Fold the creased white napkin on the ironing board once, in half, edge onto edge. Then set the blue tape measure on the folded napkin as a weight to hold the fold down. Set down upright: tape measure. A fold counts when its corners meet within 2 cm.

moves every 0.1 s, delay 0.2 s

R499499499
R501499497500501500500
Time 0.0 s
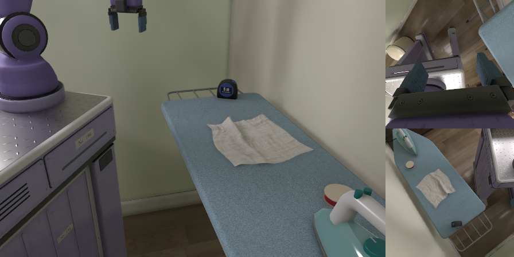C527 R444560549500600500595500469094e391435501

R505500494500502500500
R513501488499504501500
R521501480498507502500
R529501473497510502500
R535502469496512502500
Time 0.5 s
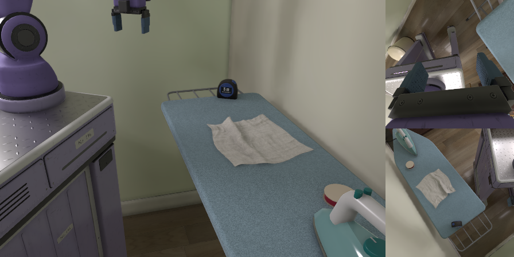C527 R451561543497600498592501461094e393435502

R538503467496513502500
R539503465496513503500
R537502466496513503500
R537502466496513502500
R537503467496513502500
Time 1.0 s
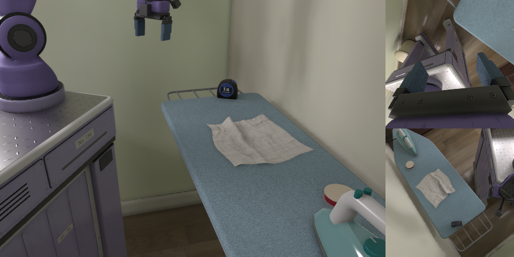C527 R470563527491599492581503442094e407438506

R538503466496513502500
R538502466497513502500
R538502466497513502500
R534502470496512502500
R529502473496510502500
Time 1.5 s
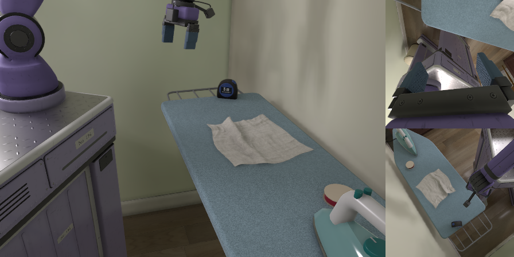C527 R494565507483598488562501422094e424444508

R522501479498508502500
R513500487499505501500
R506500494
R501499497
hold
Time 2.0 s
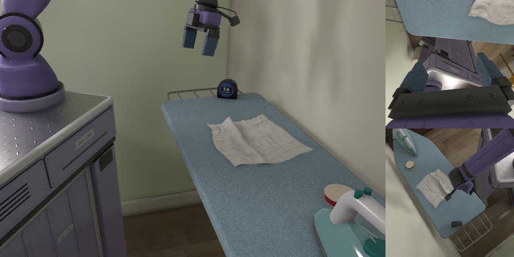C527 R503566499479597487554500416094e434449509

hold
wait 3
R497498500
hold
R498498499
hold
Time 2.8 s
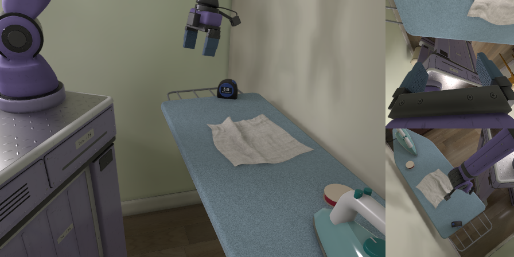C527 R502566499480597487554500416094e433449509

hold
R500503497500502499497
R503509493501503498489
R507519488502505496500
R510528483502507495489
R513535479502509494500
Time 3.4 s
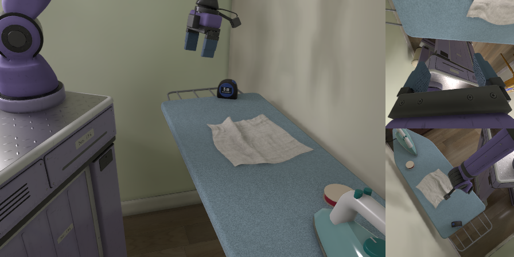C527 R504570496482598489550500413083e437451508

R515540476503510493489
R516542475503510492500
R516542475503511492492
R514536478503510493500
R511530481503508494497
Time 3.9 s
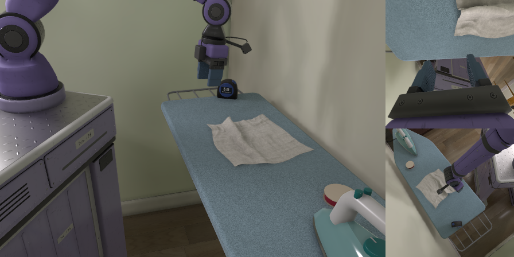C527 R513593484493600497532499405053e453461502

R508521486502505495500
R505512491501503497500
R501504497
hold
R499499499
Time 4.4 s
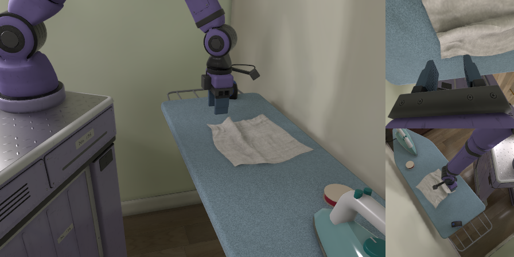C527 R517603478500600500524500403050e461468496

hold
hold
hold
R498503500500500499490
R498509500500500499466
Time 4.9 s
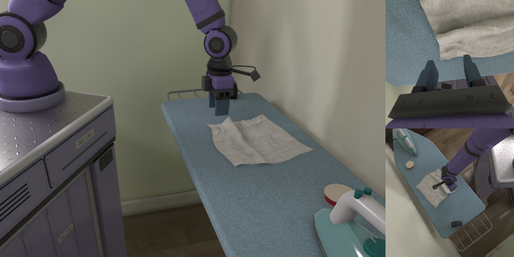C527 R517604477500600500524500403046e461468496

R498518501
R498525501500500500495
R498524501
R498519500
R499513500
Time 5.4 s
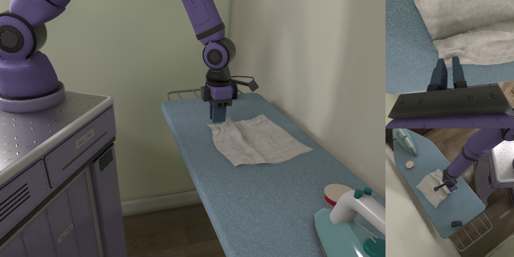C527 R517614478500600500524500403014e466474495

R499509500
R499505499
hold
hold
R495501498500499500500
R490501496500498500500
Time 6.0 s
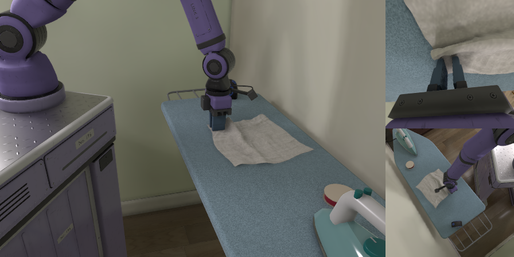C527 R517618478500600500524500403014e469477494

R484501493500495500500
R480501492500493500500
R482501493500493500500
R487501495500495500500
R493501497
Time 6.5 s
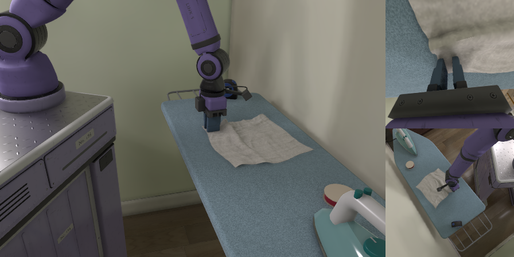C527 R510618476500600500533500405014e467474490

hold
hold
R497496499
R497489499
R499476500500501500500
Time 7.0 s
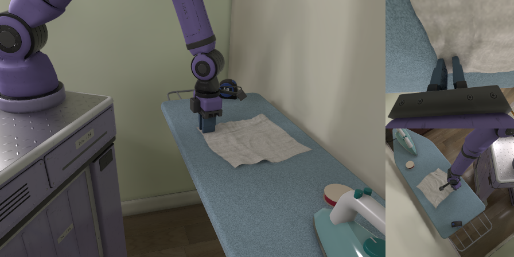C527 R509618475500600500534500406014e466473489

R502467501500503500503
R508471503500509500500
R515480505500515500500
R518489506500518500500
R517495506500518500500
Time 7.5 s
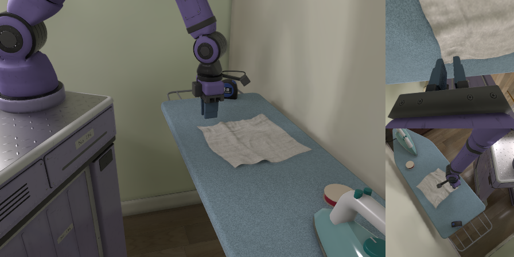C527 R513605476500600500521500402017e460467494

R517499506500517500500
R517500506500517500503
R517501506500518500500
R517500506500518499500
R517500506500517499500
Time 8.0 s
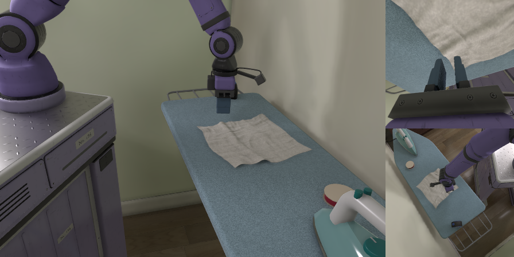C527 R523605480500600500487500401020e464472503

R517500505500517500503
R517501506501518500500
R517500506500518499500
R517500506500518500500
R517500506500517500503
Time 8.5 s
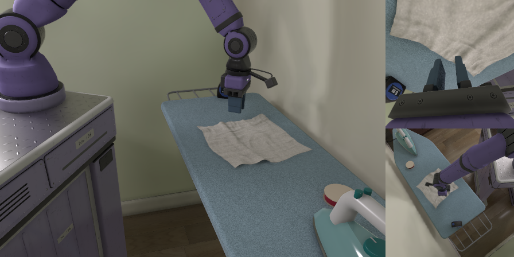C527 R534606484500600500452500412023e468478510

R517501505500517500500
R517501506500518499500
R517500506500518499500
R517500507500517500503
R517500505501518500500
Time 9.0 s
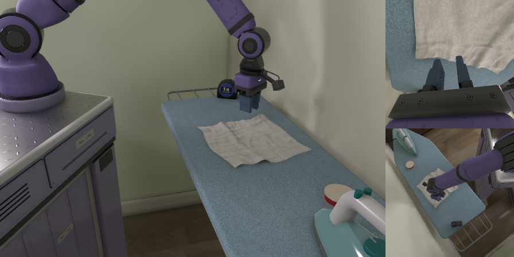C527 R543606487500600499428500431026e472486516

R517500505501517500500
R515500505500515500500
R512500505500512500500
R508499502500509499500
R504499501500505499500
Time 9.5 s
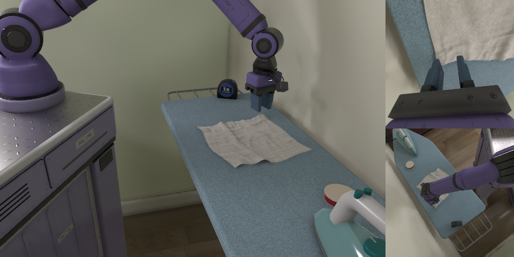C527 R553607490499600500410500457029e476494521

R501499500500502500500
R500499500500501500500
hold
R499498499
hold
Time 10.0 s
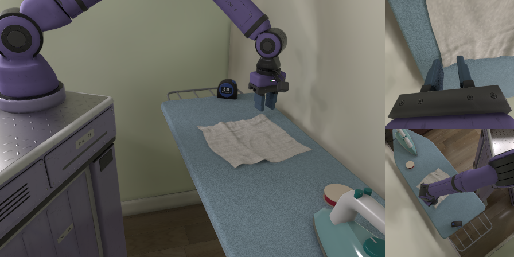C527 R554607490500600500408500461029e476495522

hold
hold
R499498499
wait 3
R499502498
R499506496
R499512494
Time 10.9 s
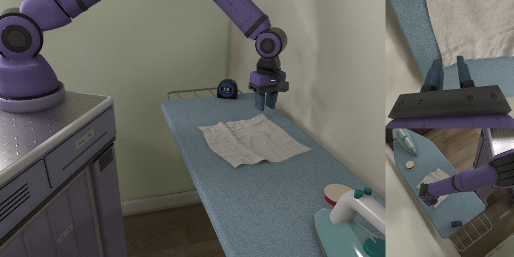C527 R554608490500600500408500461029e476495521

R499517493
R499519494
R499517496
R499512498
R499508499
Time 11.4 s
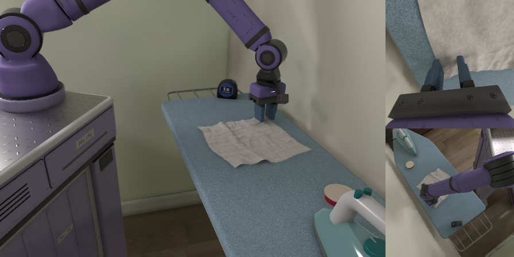C527 R554617487500600500408500461029e480501519

hold
hold
R497502499500500500493
R496502498500500500490
R494502497500500500493
R493502497500500500491
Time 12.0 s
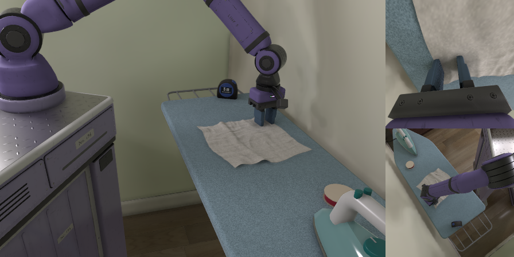C527 R554618487500600500408500461019e480501519

R493502497
R494502497500500500495
R494502497500500501495
R494502498
R494502498
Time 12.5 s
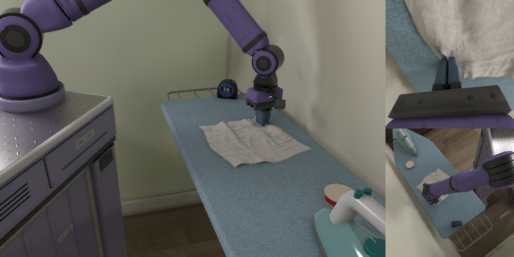C527 R552618486500600500408500461002e480500518

R495501498
R496497498
R495489498
R492476497
R489465495
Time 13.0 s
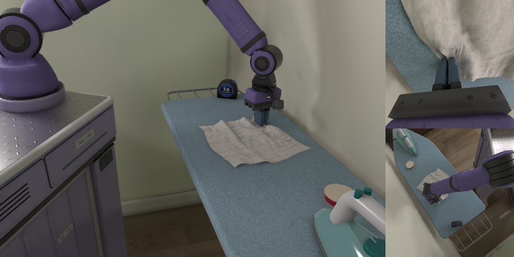C527 R550617485500600500408500461002e479498518

R481462492500500499500
R474464489501500498500
R470474487502500496500
R469485486503500494500e480470487
R475492489502500494500
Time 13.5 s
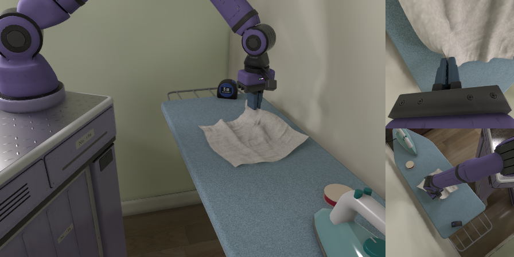C527 R539599481503600501408503461002e468480516

R485496493501500496500
R493498496
hold
hold
hold
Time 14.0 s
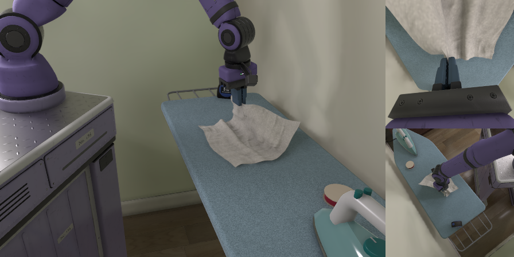C527 R532598478510599503409510461002e464473512

hold
hold
hold
R495502498501500498500
R491506497503500496500
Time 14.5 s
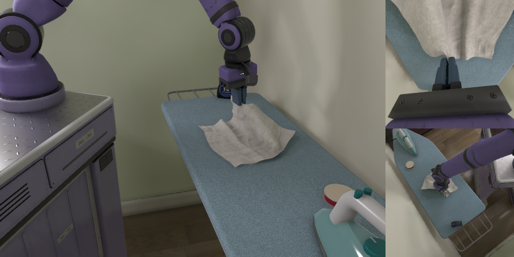C527 R532598478509600503409510461002e464473512

R485512494504500492500
R480517492505500489500
R482516493505500489500
R488513495504500491500e498496457
R490512496503500492500e499500460
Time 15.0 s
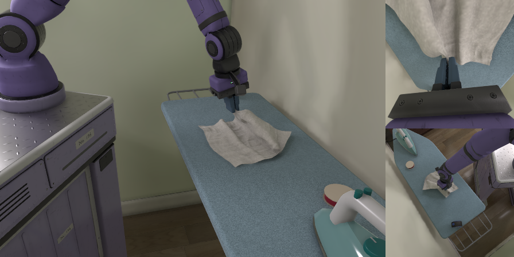C527 R525605475524597510411526462002e462469493

R490512496503500492500e499502454
R490511495504500492500e499504459
R490510496504500493500e501505475
R490509497503500493500e505506495
R491507496503500492500
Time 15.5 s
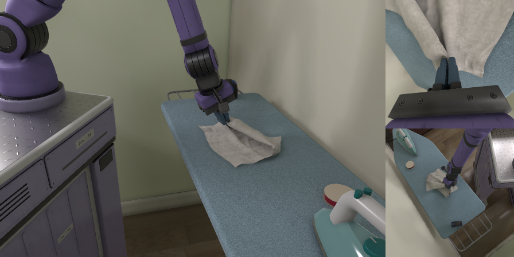C527 R520612473537591516416541464002e462470474

R493506496502500493500
R495504496501500496512
R497501498501500498500
hold
hold
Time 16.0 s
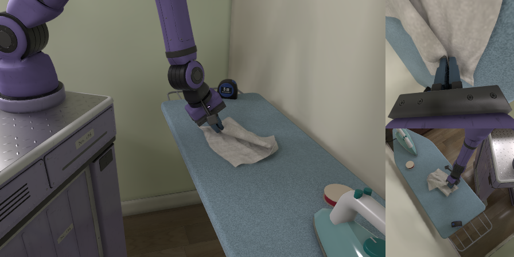C527 R517615472546587519420550466014e465473477

hold
hold
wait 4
R495496498
R491490496
R492480494498498502500
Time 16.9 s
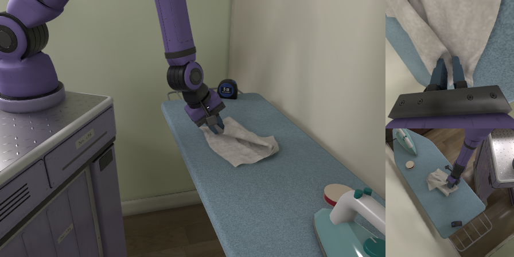C527 R516615472546587519420550466014e464472477

R495474492496495505504
R503480493496495506500e481486478
R511488494496496505500e491495484
R514492495496496505500
R514492495496495505500
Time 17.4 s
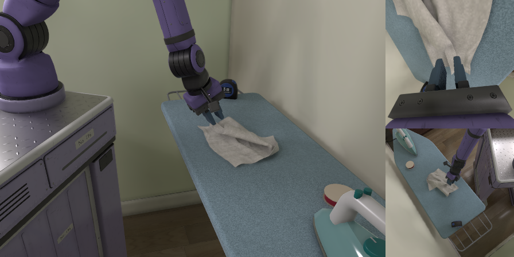C527 R517606468538591517419541458018e456465470

R519494495495495506507e513506533
R529499494494494509500e522517541
R537502492494493511506
R543502490493493513500
R545502489492492513505
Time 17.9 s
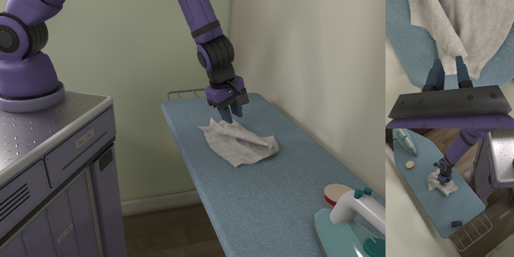C527 R533605464520597511420522445031e465472487

R542502490492492512500
R535502491494494510500
R524501495496496506500
R514500496497497503500
R506499498
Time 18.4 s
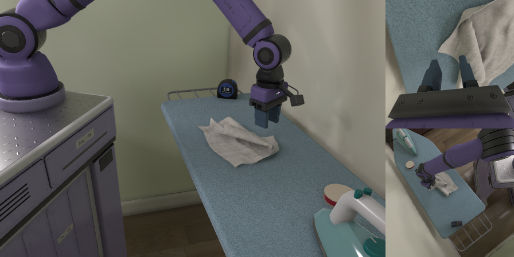C527 R553606460501600500425501434036e479492500

R501499499500500500503
hold
hold
hold
hold
R499502501
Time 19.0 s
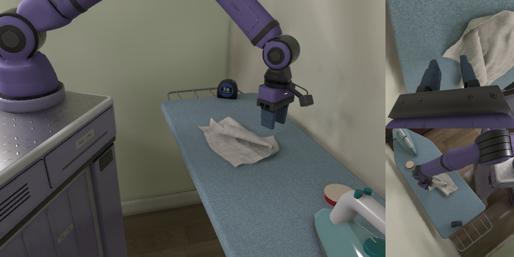C527 R554606460500600500425500434039e480494500

R499507501
R499514503
R499520503
R499521503
R499518501
R499512500
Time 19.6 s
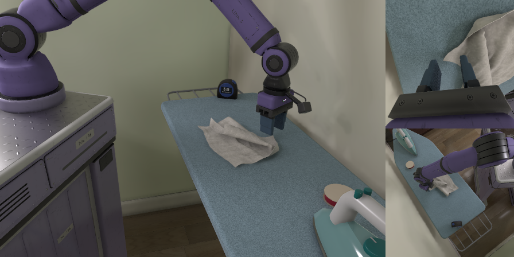C527 R554615461500600500425500434039e483499500

R499507499
R499503499
hold
hold
R497502498500501500491
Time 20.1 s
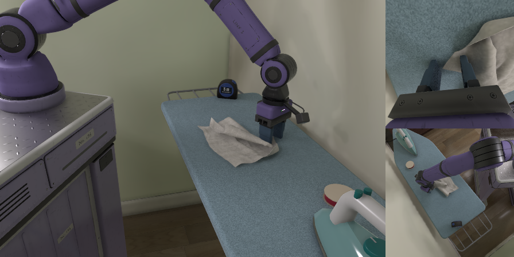C527 R554618461500600500425500434039e484501500

R496502497500501500484
R496502497
R496502497500499499491
R495502496
R495502496501500499495
R494502496
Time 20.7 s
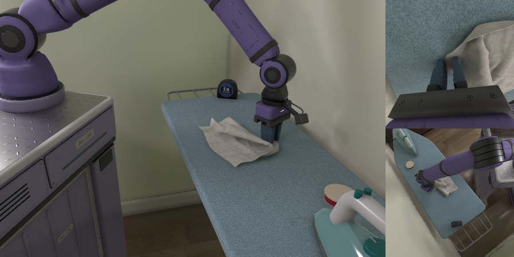C527 R553618460500600499425500434014e484500499

R495502496500500500495
R494502496
R494502496
hold
hold
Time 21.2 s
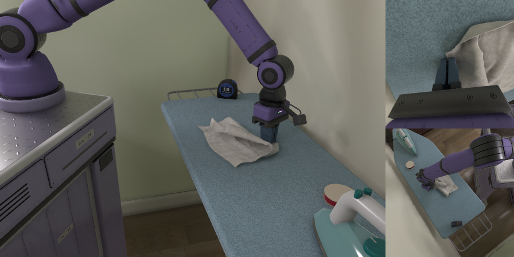C527 R551618459500600500425500434002e483499498

R497498497
R495492496500499500500
R494480494501498499500
R492470490503496498500
R486470482505492498500
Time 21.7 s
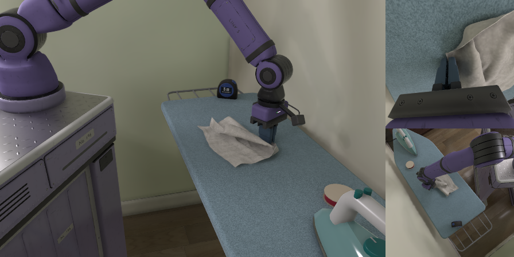C527 R549615457501600501426501433002e481496497

R480472474506489497500
R479480475507490496500
R481485477506491496500
R487492485504493498500
R492494490503496499500
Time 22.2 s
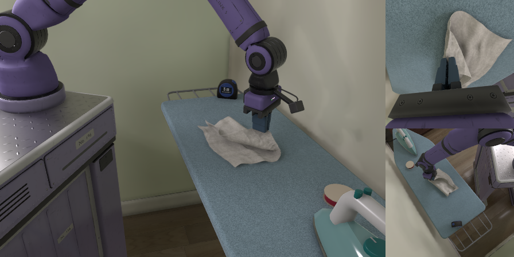C527 R541603447505599511437512423002e473482481

hold
R498498498500499500500
hold
hold
R496500497501499499500
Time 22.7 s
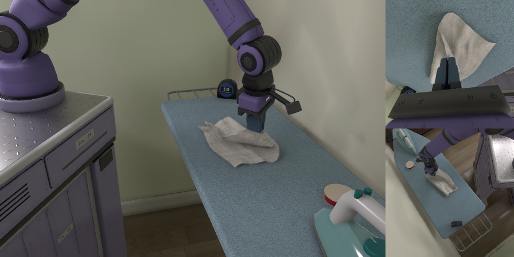C527 R539601443506599514442515420002e471481478

R493503493502498498500
R488506487503495497500
R484510483504493497500
R480514478505491496500
R478518477505490495500
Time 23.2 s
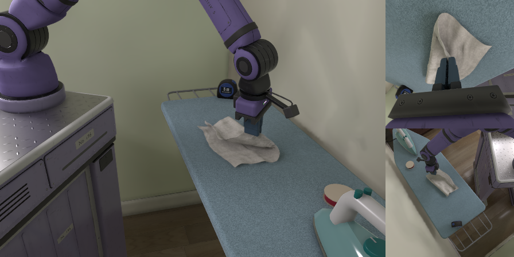C527 R535604439508598518447519417002e470480470

R482519481505492495500
R486519485504494496500
R491514491502496498500
R494509494501497499500
hold
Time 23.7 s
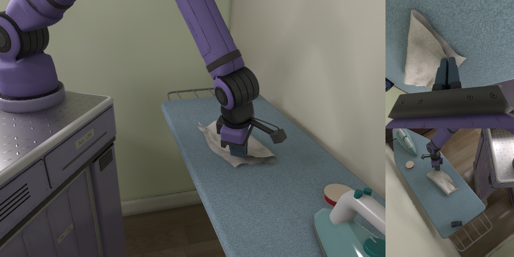C527 R526614430512595527461530413002e468484453

hold
R499499500
hold
hold
R499499499499500500510
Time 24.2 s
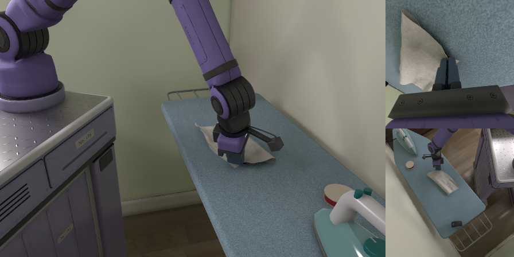C527 R525616429512595528463530412002e468485452

R499500499496500501524
R498500498493500503500
R497500496490500505504
R495501491488500505500
R494502487487500505500
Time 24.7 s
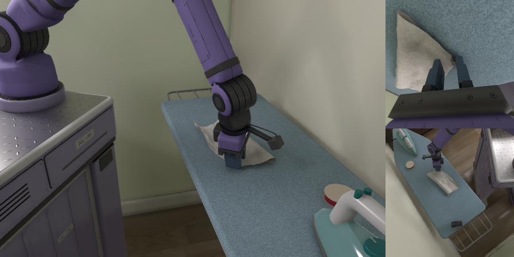C527 R525616428507598518462520410030e470485459

R493502485489500504500
R494502487491500503500
R495503490495500502500
R497504495498500501500
R499503498
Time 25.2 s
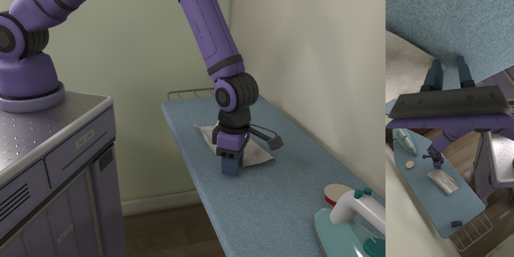C527 R522618421500600501461501408030e474487467

R499502500499500500500
hold
hold
R499497500
R499490500
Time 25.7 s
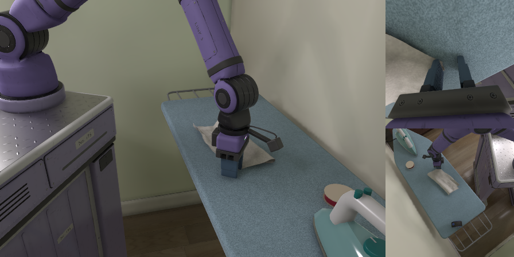C527 R522618421500600500461500408030e474488468

R499478500e494489509
R498467503500500500504e490482513
R498463514
R498465527500500500510
R498477539
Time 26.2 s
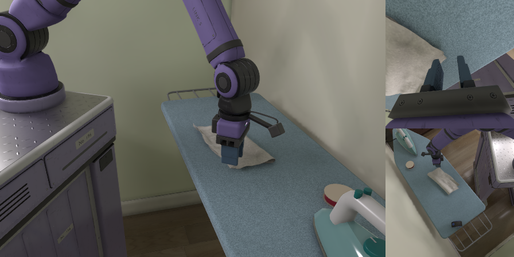C527 R522606424500600500461500408034e470480474

R498488546500499500506
R497493549
R497494550500500500506
R497495551
R497494550501500500507
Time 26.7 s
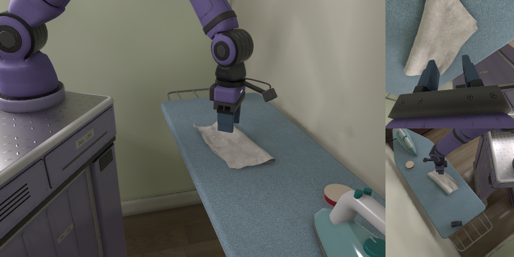C527 R521598451500600499462499408052e464471490

R497494550501499500500
R497494549500499500506
R498495549
R497495548501500500504
R497495544
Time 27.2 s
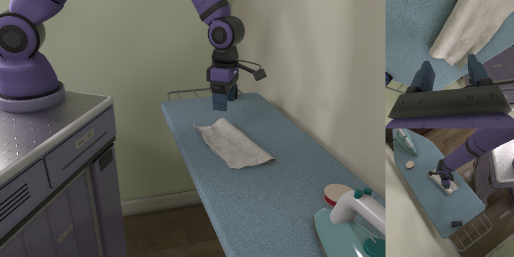C527 R520596479500600499463500407069e459467506

R498495535
R498496525
R498497514
R499498506
hold
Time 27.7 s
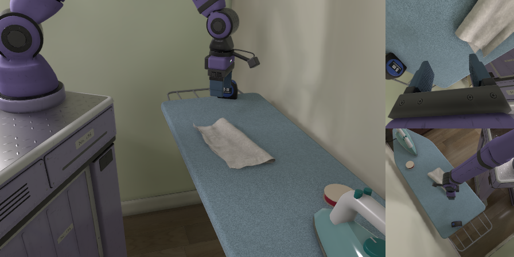C527 R520594494500600500463500407069e455465515

hold
hold
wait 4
R498499495500501500500
R497501491500504500491
R495503485500508500500
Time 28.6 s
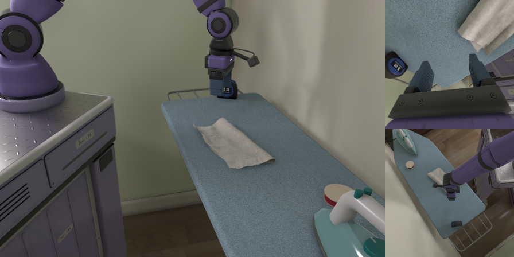C527 R520594493500600500462500407069e455466515

R494504479500512500489
R493505473500515500500
R492507469500518500489
R492507468500518500500
R492507468500518500489
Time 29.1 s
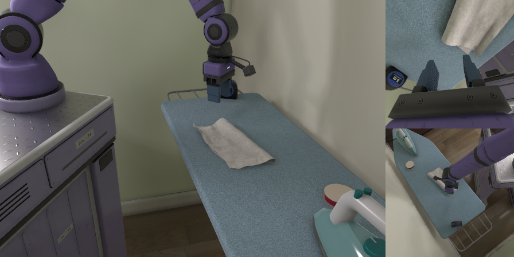C527 R517598480500600500438500422038e458467511

R492508468500518500500
R492509469500518500491
R492516471500517500500e514513491
R493525474500515500500
R496530485500509500500
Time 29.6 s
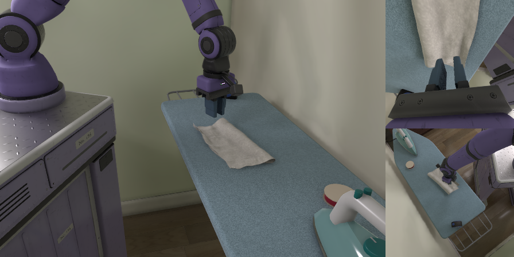C527 R513604464500600500417500444018e464472505

R498529495
R498523500
R499514500
R500506500
R501501501
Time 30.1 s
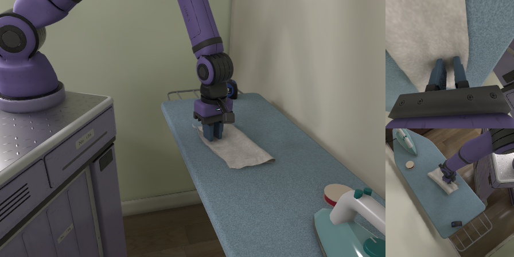C527 R512618461499600500413499451018e472481501

R503501504500501499500
R505501508500502499500
R505501509500502500500
R505501509
hold
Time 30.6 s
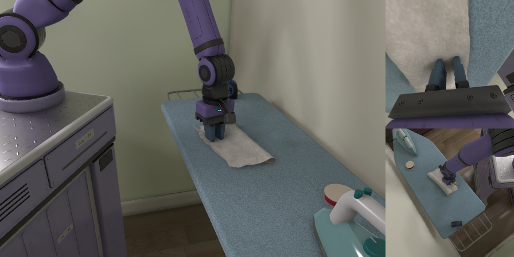C527 R515618464499600499412499453018e472482503

R500501502
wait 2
R499495501
R499489502
R500480507
R501475513
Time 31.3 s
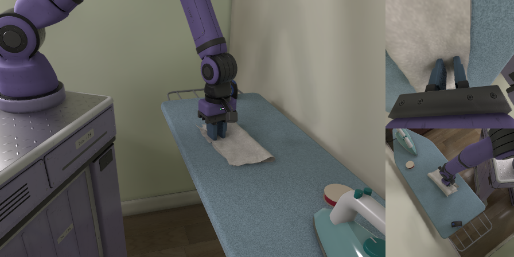C527 R515617465500600499412499453018e471481505

R501479514
R501488510
R501494506
hold
hold
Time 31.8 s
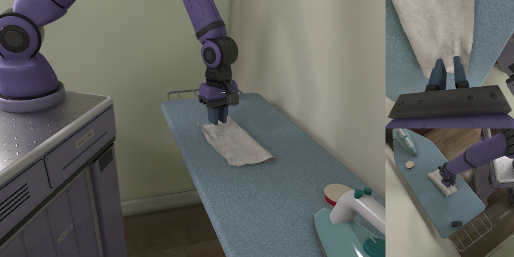C527 R517608471500600499412499453018e466476511

hold
hold
R494500500500502500500
R488501501500503500500
R479503502500504500500
R471506502500505500500
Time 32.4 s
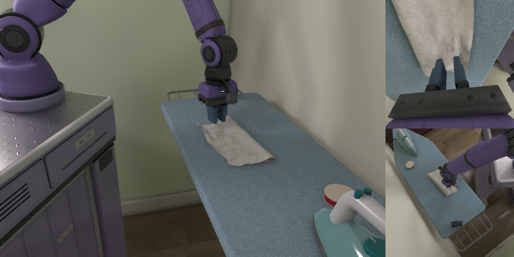C527 R513609471500600499410499456018e465475511

R469509503501505499500
R471512502500505500500
R480513499500503500500
R489514498
R495512498
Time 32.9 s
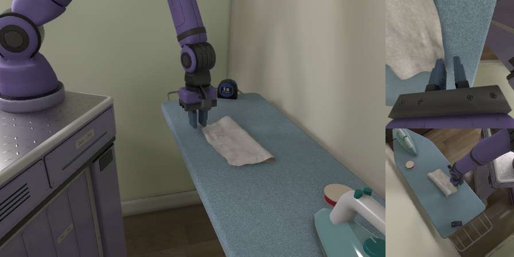C527 R500615472500600500407500463018e464473507

R497509499
R498503499
hold
hold
R501501501
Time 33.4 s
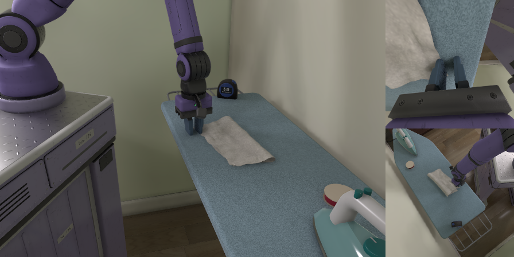C527 R499618472500600500407500463018e466475505

R504501503
R507501504
R508501505
R508501505
R507501504
hold
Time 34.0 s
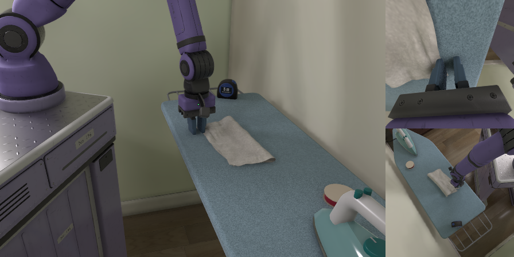C527 R503618474500600500407500463017e467476508

hold
hold
R500497501500500500503
R501494501500500500517
R502491500
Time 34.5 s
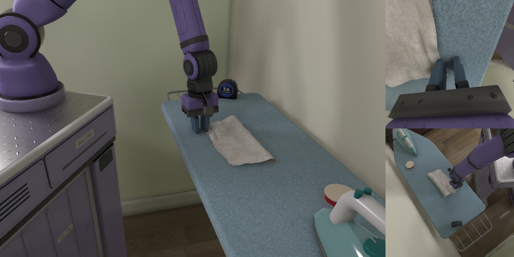C527 R504618475500600500407500463030e467476509

R503491500500500500504
R502498501
R500505500
R499507499
R499506500
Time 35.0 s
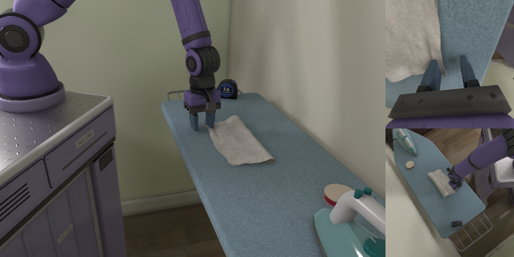C527 R505617475500600500407500463038e467476510

R499503500
hold
hold
R501501500500500501490
R503501501500500501481
R504501502
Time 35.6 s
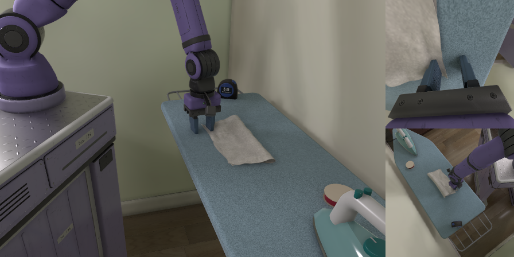C527 R506618475500600500407500463038e467477510

R503501501500500500491
R504501502
R504501502500500500495
R505501502500500500495
R505503501
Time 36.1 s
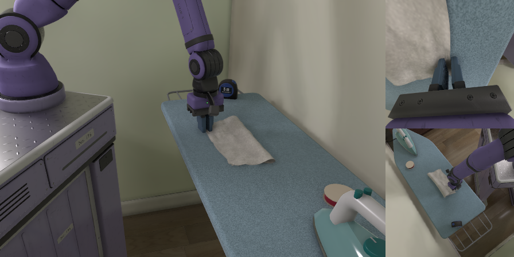C527 R508618476500600500407500463003e468478511

hold
R500501500
hold
hold
hold
R500497500
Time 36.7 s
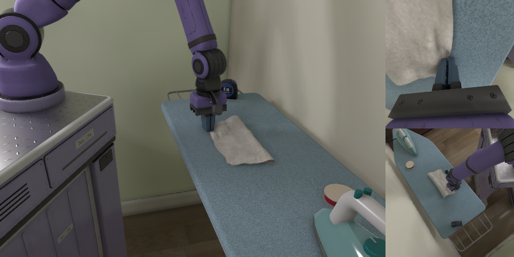C527 R510618477500600500407500464002e468479512

R500492500
R502484500
R505478501500501500500
R512478503500503500500
R518482504500504500500
R521484505500505500500
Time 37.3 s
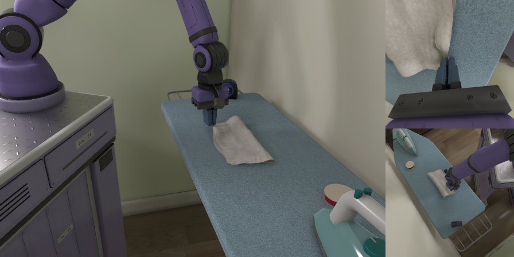C527 R512611477500600500406500465002e465476516

R520486505500505500500
R515489504500504500500
R510492502500503500500
hold
hold
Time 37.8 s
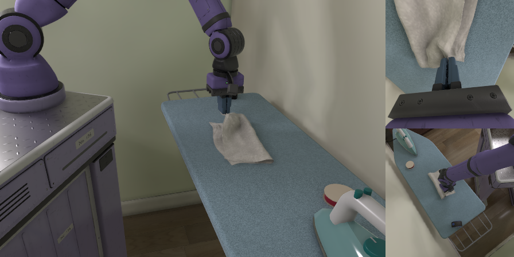C527 R523604480500600499404499473002e465478521

hold
hold
R496501498501500498500
R493503496501500497500
R489506493501500494500
R485509492502500492500
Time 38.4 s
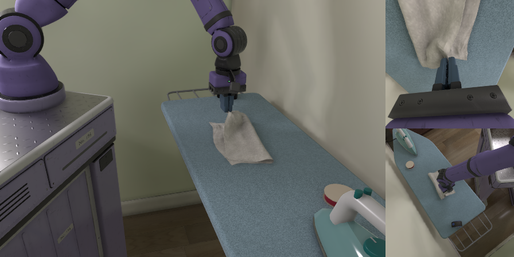C527 R522605479502600500404502473002e464477519

R485512491503501491500
R486514493502501490500
R489514496502500490500e501492456
R492513498502500491500e501496455
R495510499502500494500e501499462
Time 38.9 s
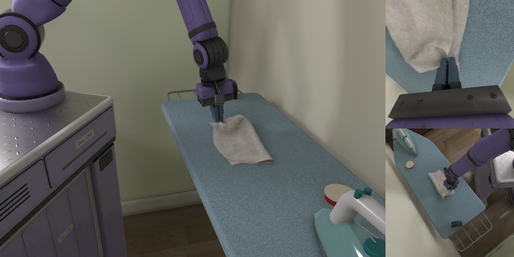C527 R515612476519598504405519474002e464471500

R496506499501500496500e501500473
Re500500486
hold
hold
R499499500
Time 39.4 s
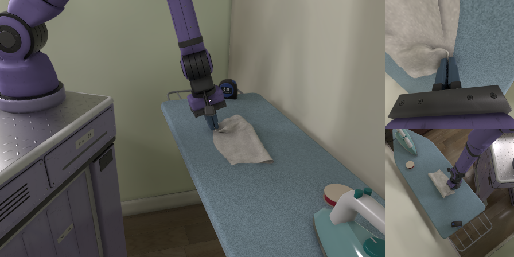C527 R514616476525597505407525475002e464471488

R499499500
R499499502500500501500
R500500504500500503508
R498500504499500506500
R495500503498500508510
R492501502497500510500
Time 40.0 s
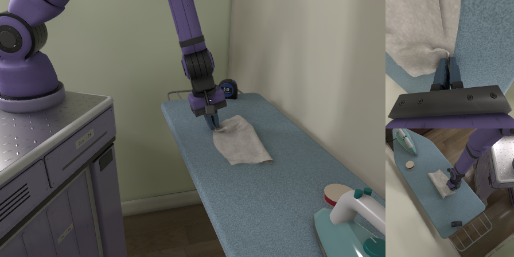C527 R514616477522598505406522475010e465473497

R490501500497500512500
R490501499498500511500
R492502499498500508500
R495503499499500504500
R496504499
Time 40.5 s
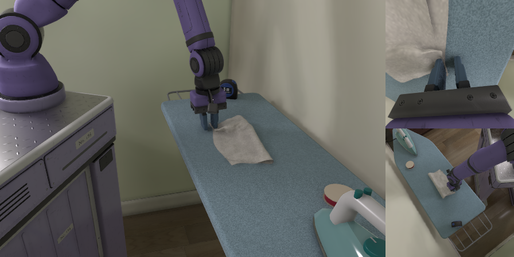C527 R510617478503600501403503474020e468480516

hold
hold
R498496500
R498488500
R499475498500499501500
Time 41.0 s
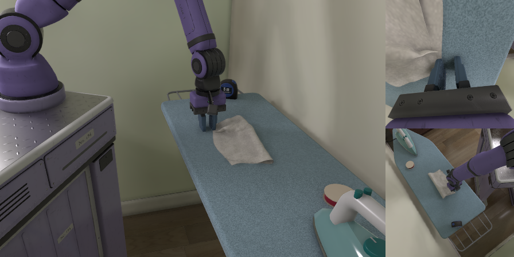C527 R509618478500600500403500474020e468480516

R499465495500498500504
R502470485500492500500
R506480475500485500504
R508490469500482500500
R508497468500481500503
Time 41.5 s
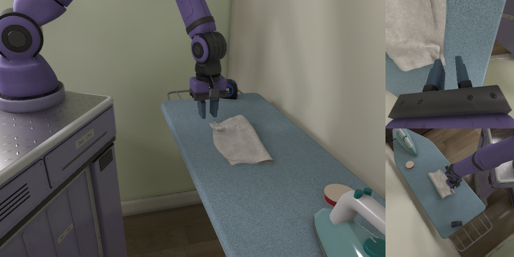C527 R511604472500600500407500462027e462472514

R507501468500482500500
R507500467499482499504
R507500468500481499500
R507500469500481500503
R507501468500482500500
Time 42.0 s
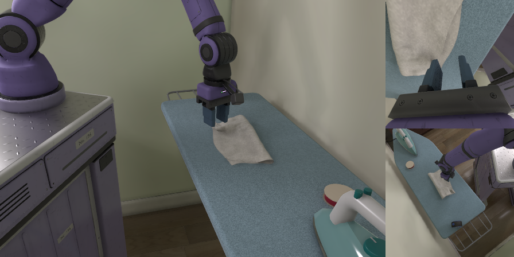C527 R515604456500600500424500435034e466474499

R507501468500482500504
R508501469500482500500
R508501469500482499500
R506500472500484499500
R504499476499487500503
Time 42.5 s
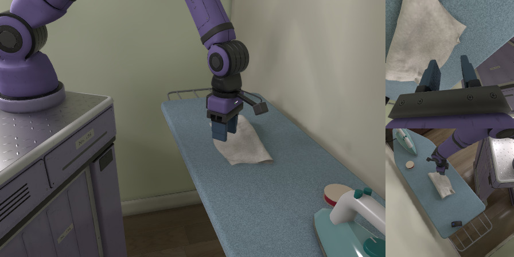C527 R520606437500600500455500411041e469477484

R503500483499490500500
R502500489500494500500
hold
hold
hold
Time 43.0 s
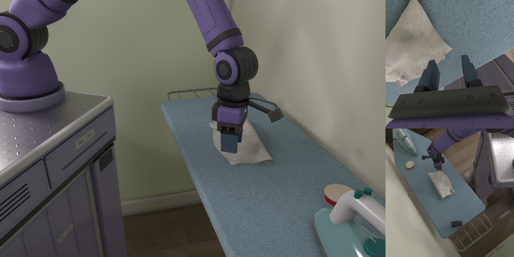C527 R522606429500600500469500405044e470479477

hold
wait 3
R498501501500502500497
R497503502500504500491
R497506504500507499500
R496509505500510499492
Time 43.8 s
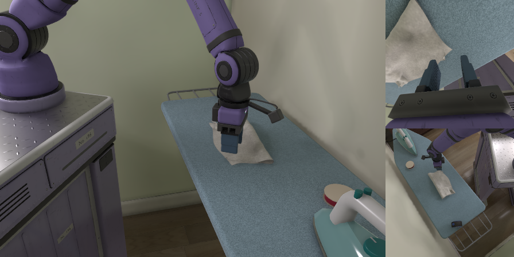C527 R522607430500600500465500406035e470480478

R495511505500512500500
R496511505500513500497
R496512504500510500500
R497512502500506500500
R498511501
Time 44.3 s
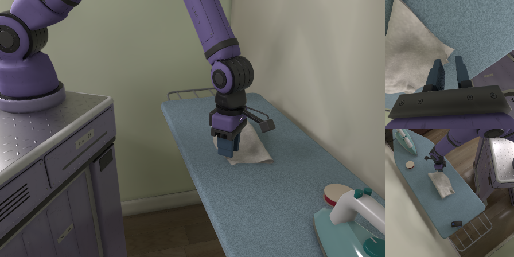C527 R520614433500600499447499415024e473483480

R499508500
R499504499
hold
hold
R499499501500500500492
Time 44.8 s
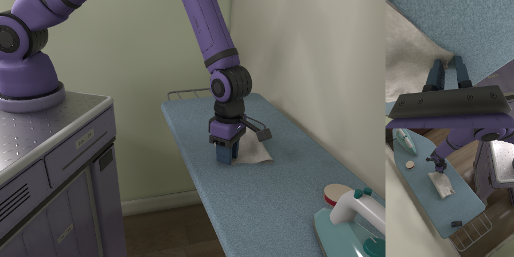C527 R520617433500600499446500416024e475485480

R500499502500500500485
R501500503
R501500502500500500492
R501500502
R501499502
R500499502
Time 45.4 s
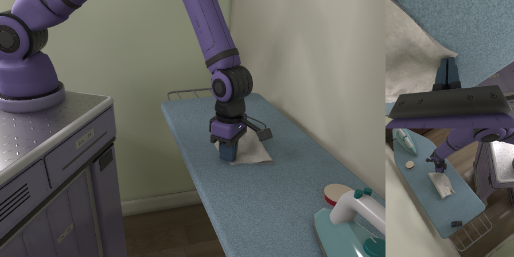C527 R521618434500600499446499416001e475486481

hold
hold
R499496499
R500493497
R501492494
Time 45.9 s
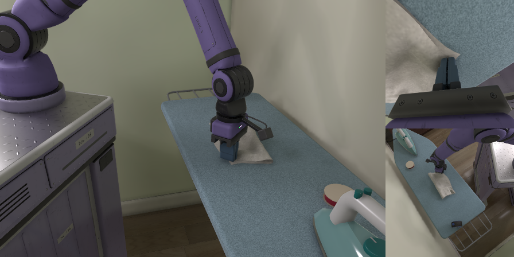C527 R521617435500600499446499416001e475486481

R501493491
R502496489
R502499489
R501502491
R501502494
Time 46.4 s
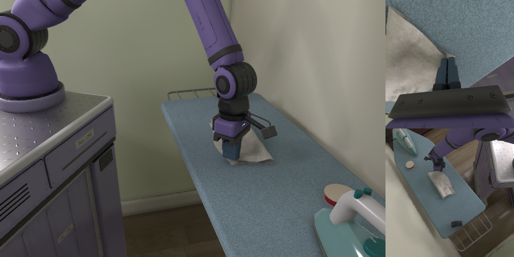C527 R523615430500600499446499416001e475486479

R500501497
hold
hold
hold
R499499499500500500512
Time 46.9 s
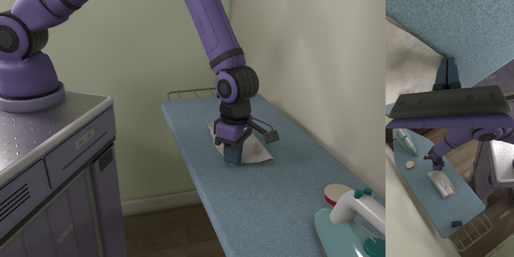C527 R523616429500600499446499416001e476487478

R498498497
R496497495501500500523
R495493494
R496488495500500499520e496494503
R499480501e494490510
R501475507500500500507e492486512
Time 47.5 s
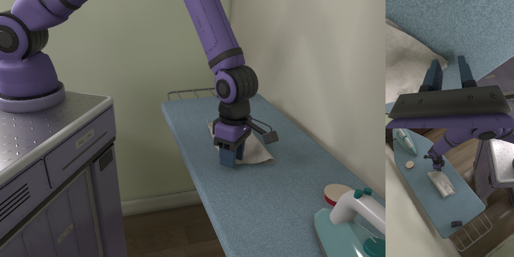C527 R522614427500600500446500416043e474485477

R501479508
R501486506
R500494503
hold
hold
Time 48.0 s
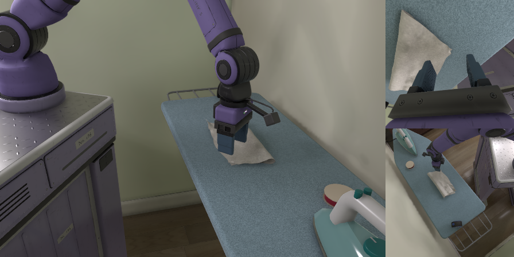C527 R523605430500600500446500416060e471480482

R498495503
R498491508
R497488517
R497488526500499500503
R499489538
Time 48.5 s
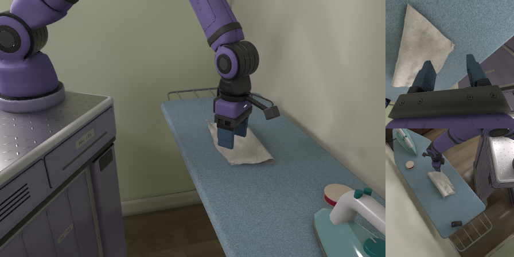C527 R522602434500600500446500416060e469477485

R500492545500498500500
R500493548
R500494548500498500503
R500494548500498500500
R500494548500498500500
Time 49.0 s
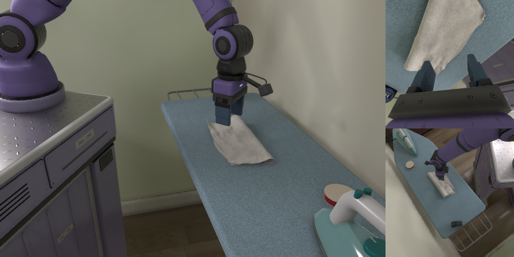C527 R523598458500600499449500414066e464472500

R501493547501498500500
R500494547501498500504
R500494541500498500500
R500495533
R500496523
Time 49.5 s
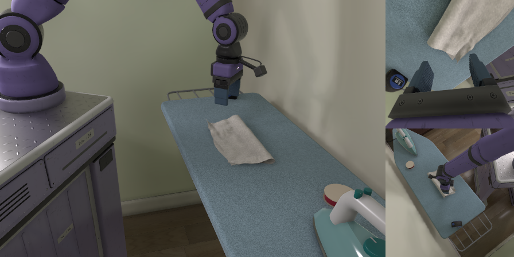C527 R524595485500600499452500412070e459469514

R499497514
hold
R498498501500499500500
hold
hold
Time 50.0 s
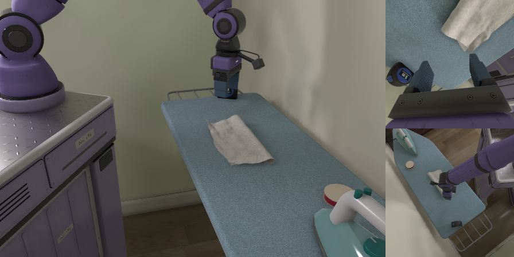C527 R524594491500600499453499412070e457469518

hold
hold
hold
R499498498
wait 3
R497500498501502499500
R496501497501504499493
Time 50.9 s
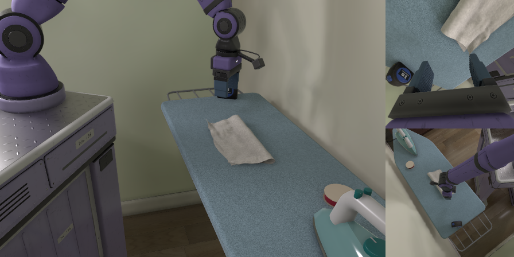C527 R524594490500600500452500412070e457469518

R494503495501508499500
R492506493501511498489
R489508491502514497500
R487509490503516497492
R487509490503518497500
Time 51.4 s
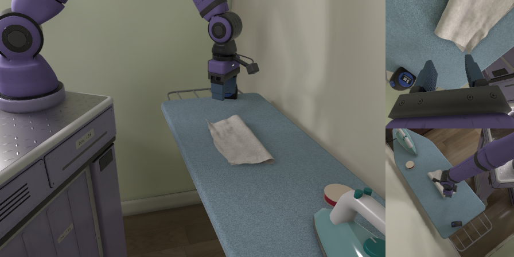C527 R520598487504600502436504423047e457468516

R488509490502518497493
R487509489502517497500
R487509489502517496492
R488509489502518496500
R488510490503517497494
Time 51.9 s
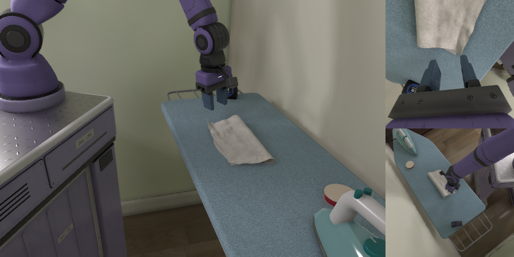C527 R514603482510599504416511447032e458467511

R488511490503516497500e505502487
R489513491502514497500e506503486
R492517494501510498500e509506483
R495518496501506499500e511509482
R497516498e510509486
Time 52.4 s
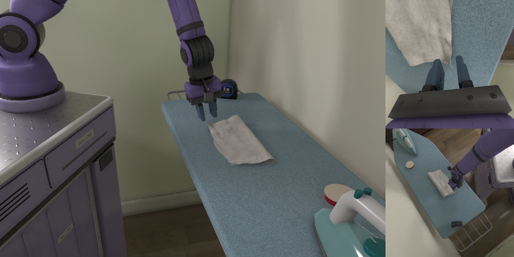C527 R509612478517599503405517473026e461469502

R499511499500500500497e507507490
R499505499500500500497e504504495
hold
hold
R499499500
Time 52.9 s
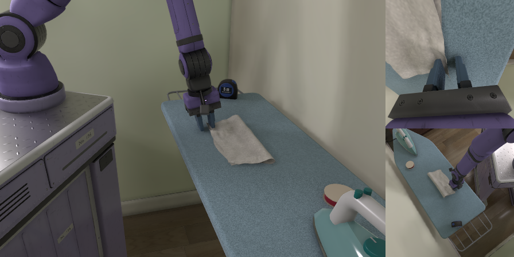C527 R509617477517599504405517475023e464472498

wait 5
R499499500
hold
hold
R499498500
hold
R499499500500500500493
R500499500
R501499500500500500490
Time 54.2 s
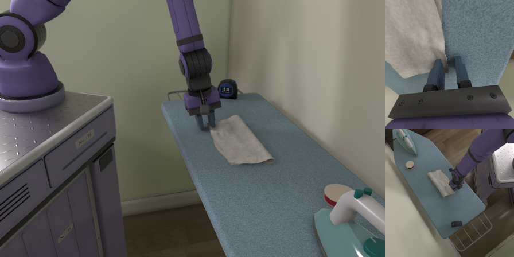C527 R509617478517599504405517475019e465472498

R502499500
R503499501500500499492
R503499501
R502499500
hold
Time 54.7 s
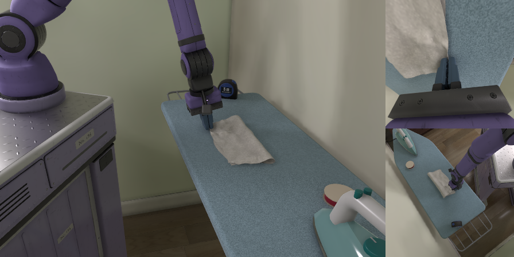C527 R511617478517598503405517475002e465473499

hold
hold
R499495500
R500492500
R502491500
R504492500
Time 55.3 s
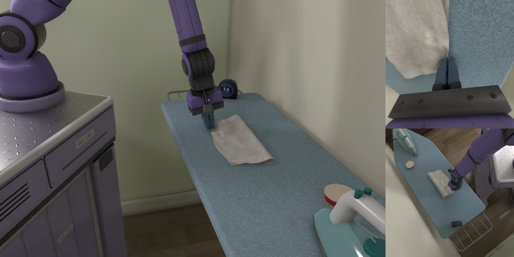C527 R511616478517598504405517475002e464472501

R506496501
R506500501
R503504500
R499505500
hold
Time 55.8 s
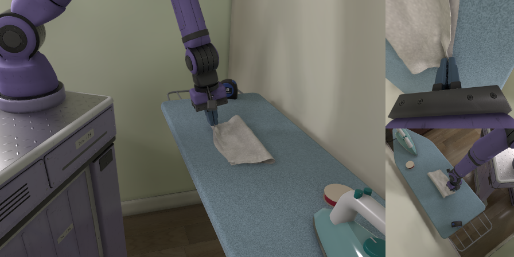C527 R514615479517598503405517475002e465473503

hold
R499499499
hold
hold
hold
R497499499500500502510
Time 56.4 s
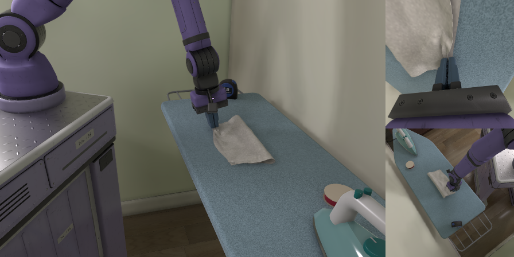C527 R514616479517598503405517475002e465474502

R495499499499500504528
R494495499498499508500
R493488498498499510518
R495475500498499509500
R499465503498498507506
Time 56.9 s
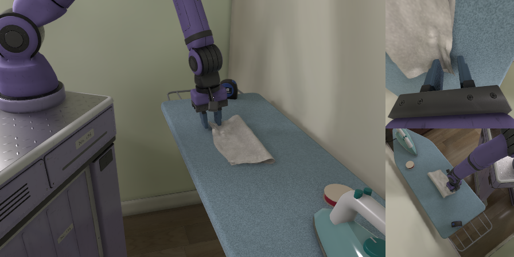C527 R512612478505600501404505473048e465476513

R505470516499492504500
R511480528500485501504
R514487534500482500500
R514490536500482500504
R513491536500481500500
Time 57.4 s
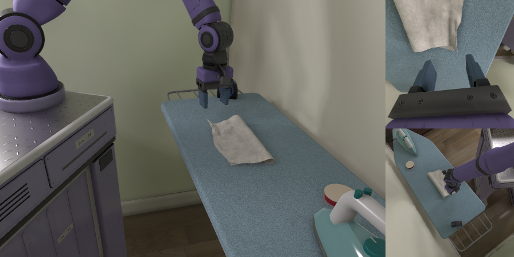C527 R517600491500600500412500452062e458472524

R513490535500481499504
R513490535500482499500
R513490534500482500503
R512491531500484500500
R509493526500487500500
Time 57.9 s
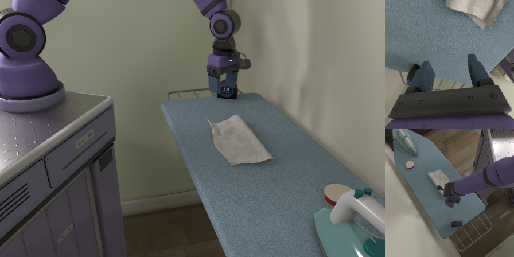C527 R524596509500600500432499427069e455472531

R506495518500490500500
R504496510501494500500
R501497505
hold
R499499499500500499500
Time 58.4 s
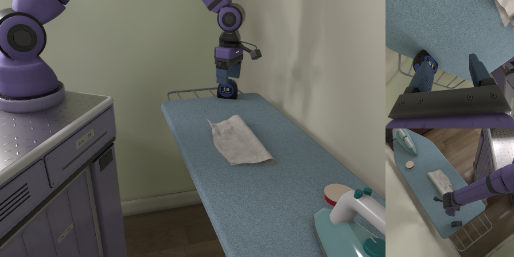C527 R528594518499600500444500417069e454473533

R499499499
hold
hold
R499498504500498500500
R500498511500496500500
R501499522500493500500
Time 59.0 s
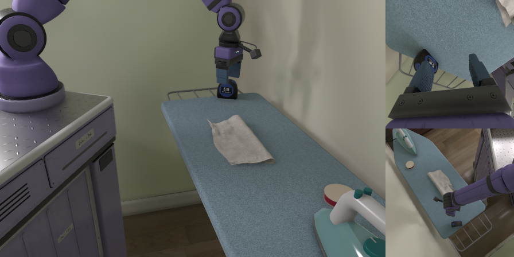C527 R528594519500600500445500416069e454472534

R502499531500490500500
R503499535500488500500e496507516
R503498534500488500500
R502498525500492500500
R500498515500495500500
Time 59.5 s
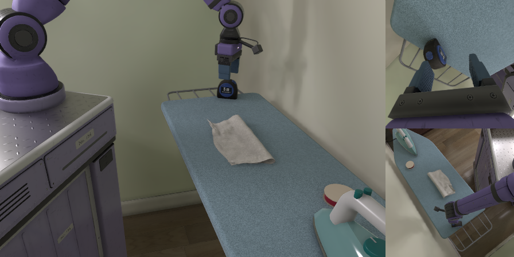C527 R530594535500600500461500408069e452475540

R499499506
R499499501
hold
hold
hold
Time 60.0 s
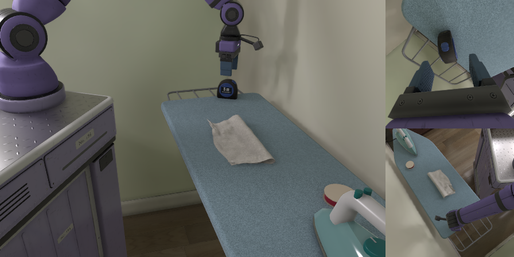C527 R531594539500600500466499406069e452476542

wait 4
R499503498500498499500
R498510499500497499497
R498521500500496500500
R498528500500495500490
R499530500
R499527500500499500496
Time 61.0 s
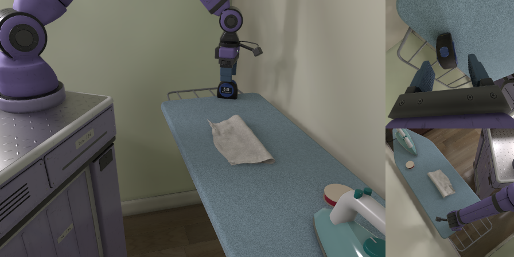C527 R530603539500600499471500404056e456480542

R499521499
R498513499
R498506499
hold
hold
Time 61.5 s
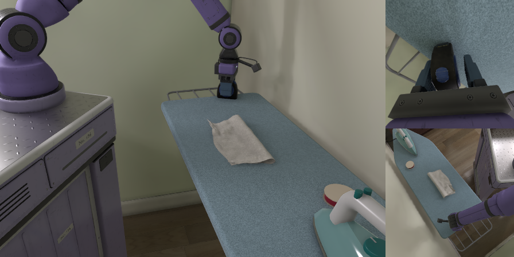C527 R530614539500600499472499404052e460486543

R499498500501500500460
R499498500501500500460
R499498499500500500460
R499499499500500500468
hold
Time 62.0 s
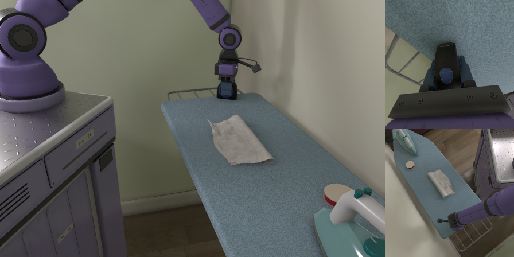C527 R530614539500600500472500404032e460486542

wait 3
R499499500
hold
hold
R499494500
R499487499
R499477497
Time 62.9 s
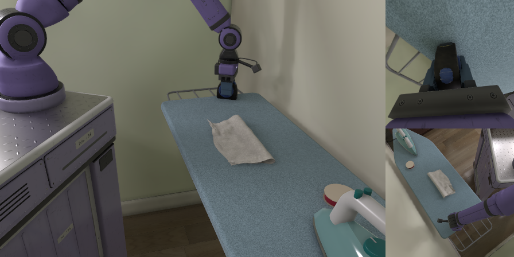C527 R530613539500600500472500404032e460485542

R498468491
R496471476
R494481460
R493491452
R493495449
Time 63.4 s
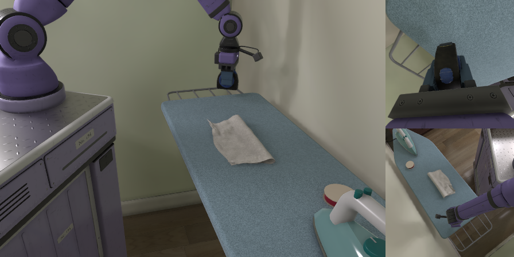C527 R529601529500600500472500404032e456476536

R492498450
R493498449
R493498449
R493498449
R492498449
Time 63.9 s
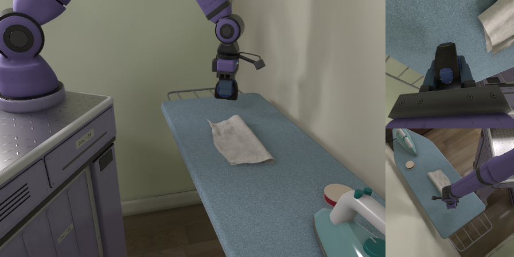C527 R525601499499600500472500404032e460472520

R492498448499500499500e505498475
R492499450
R494502455
R496513468
R497523487
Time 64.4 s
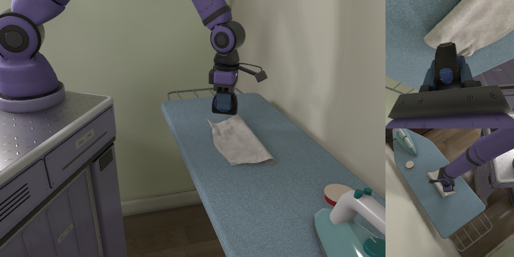C527 R522602473500600500472500404032e463471505

R498522497
R499515499
R499510500
R499507500
R499503499
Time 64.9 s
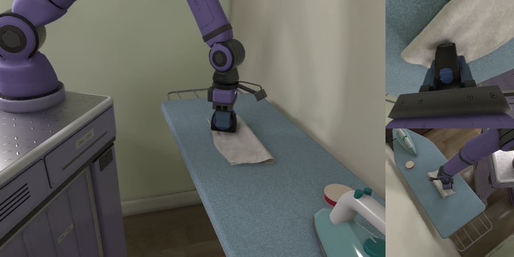C527 R521613471500600500472500404032e469477501

hold
hold
hold
R499499500500500500524
hold
hold
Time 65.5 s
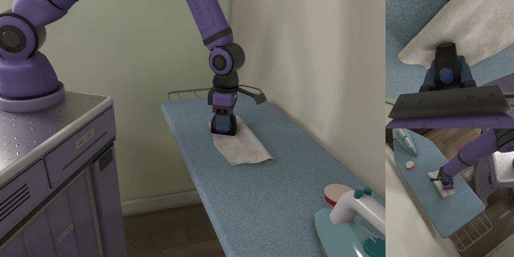C527 R522613471500600500472500404049e469478501

hold
R499496499500500500504
R499490499
R498480499500500500511
R498468500
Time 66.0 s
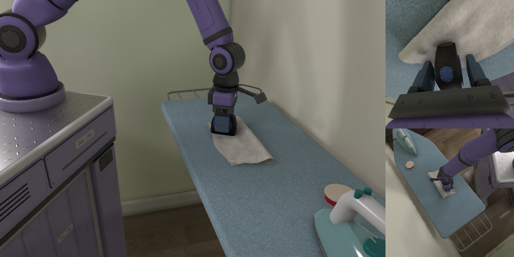C527 R522612471500600500472500404060e468477501

R498462506500500500514
R496459516
R492467527500500500507
R490479534
R492490531
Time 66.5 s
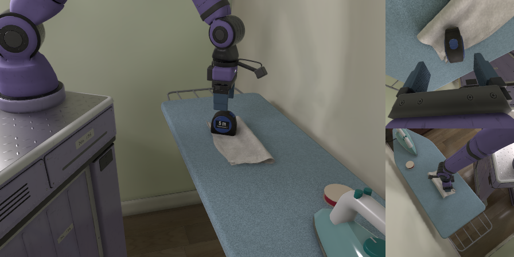C527 R519592480500600500472500404092e457465507

R494495521
R496496511
R498498504
hold
hold
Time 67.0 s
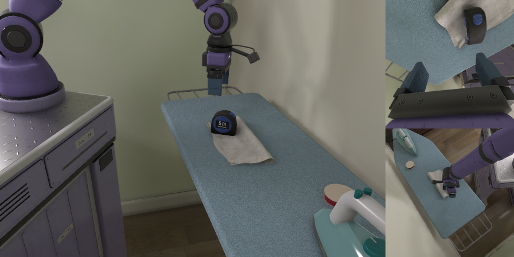C527 R518591488500600499472499404092e452463513

hold
hold
hold
hold
hold
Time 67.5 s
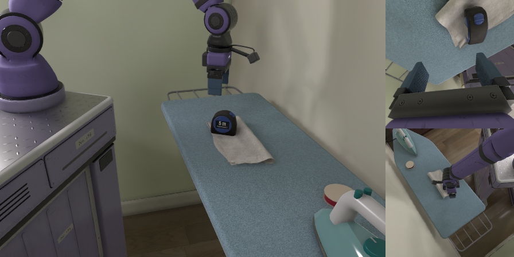C527 R518591488500600499473499404092e452463513

hold
hold
hold
hold
hold
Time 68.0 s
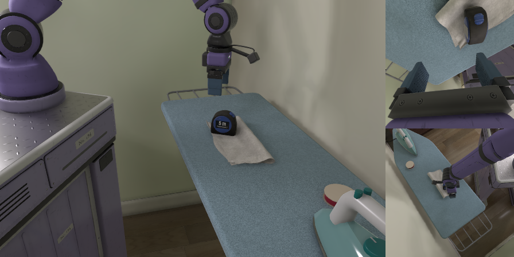C527 R518591488500600499473499404092e452463513

done
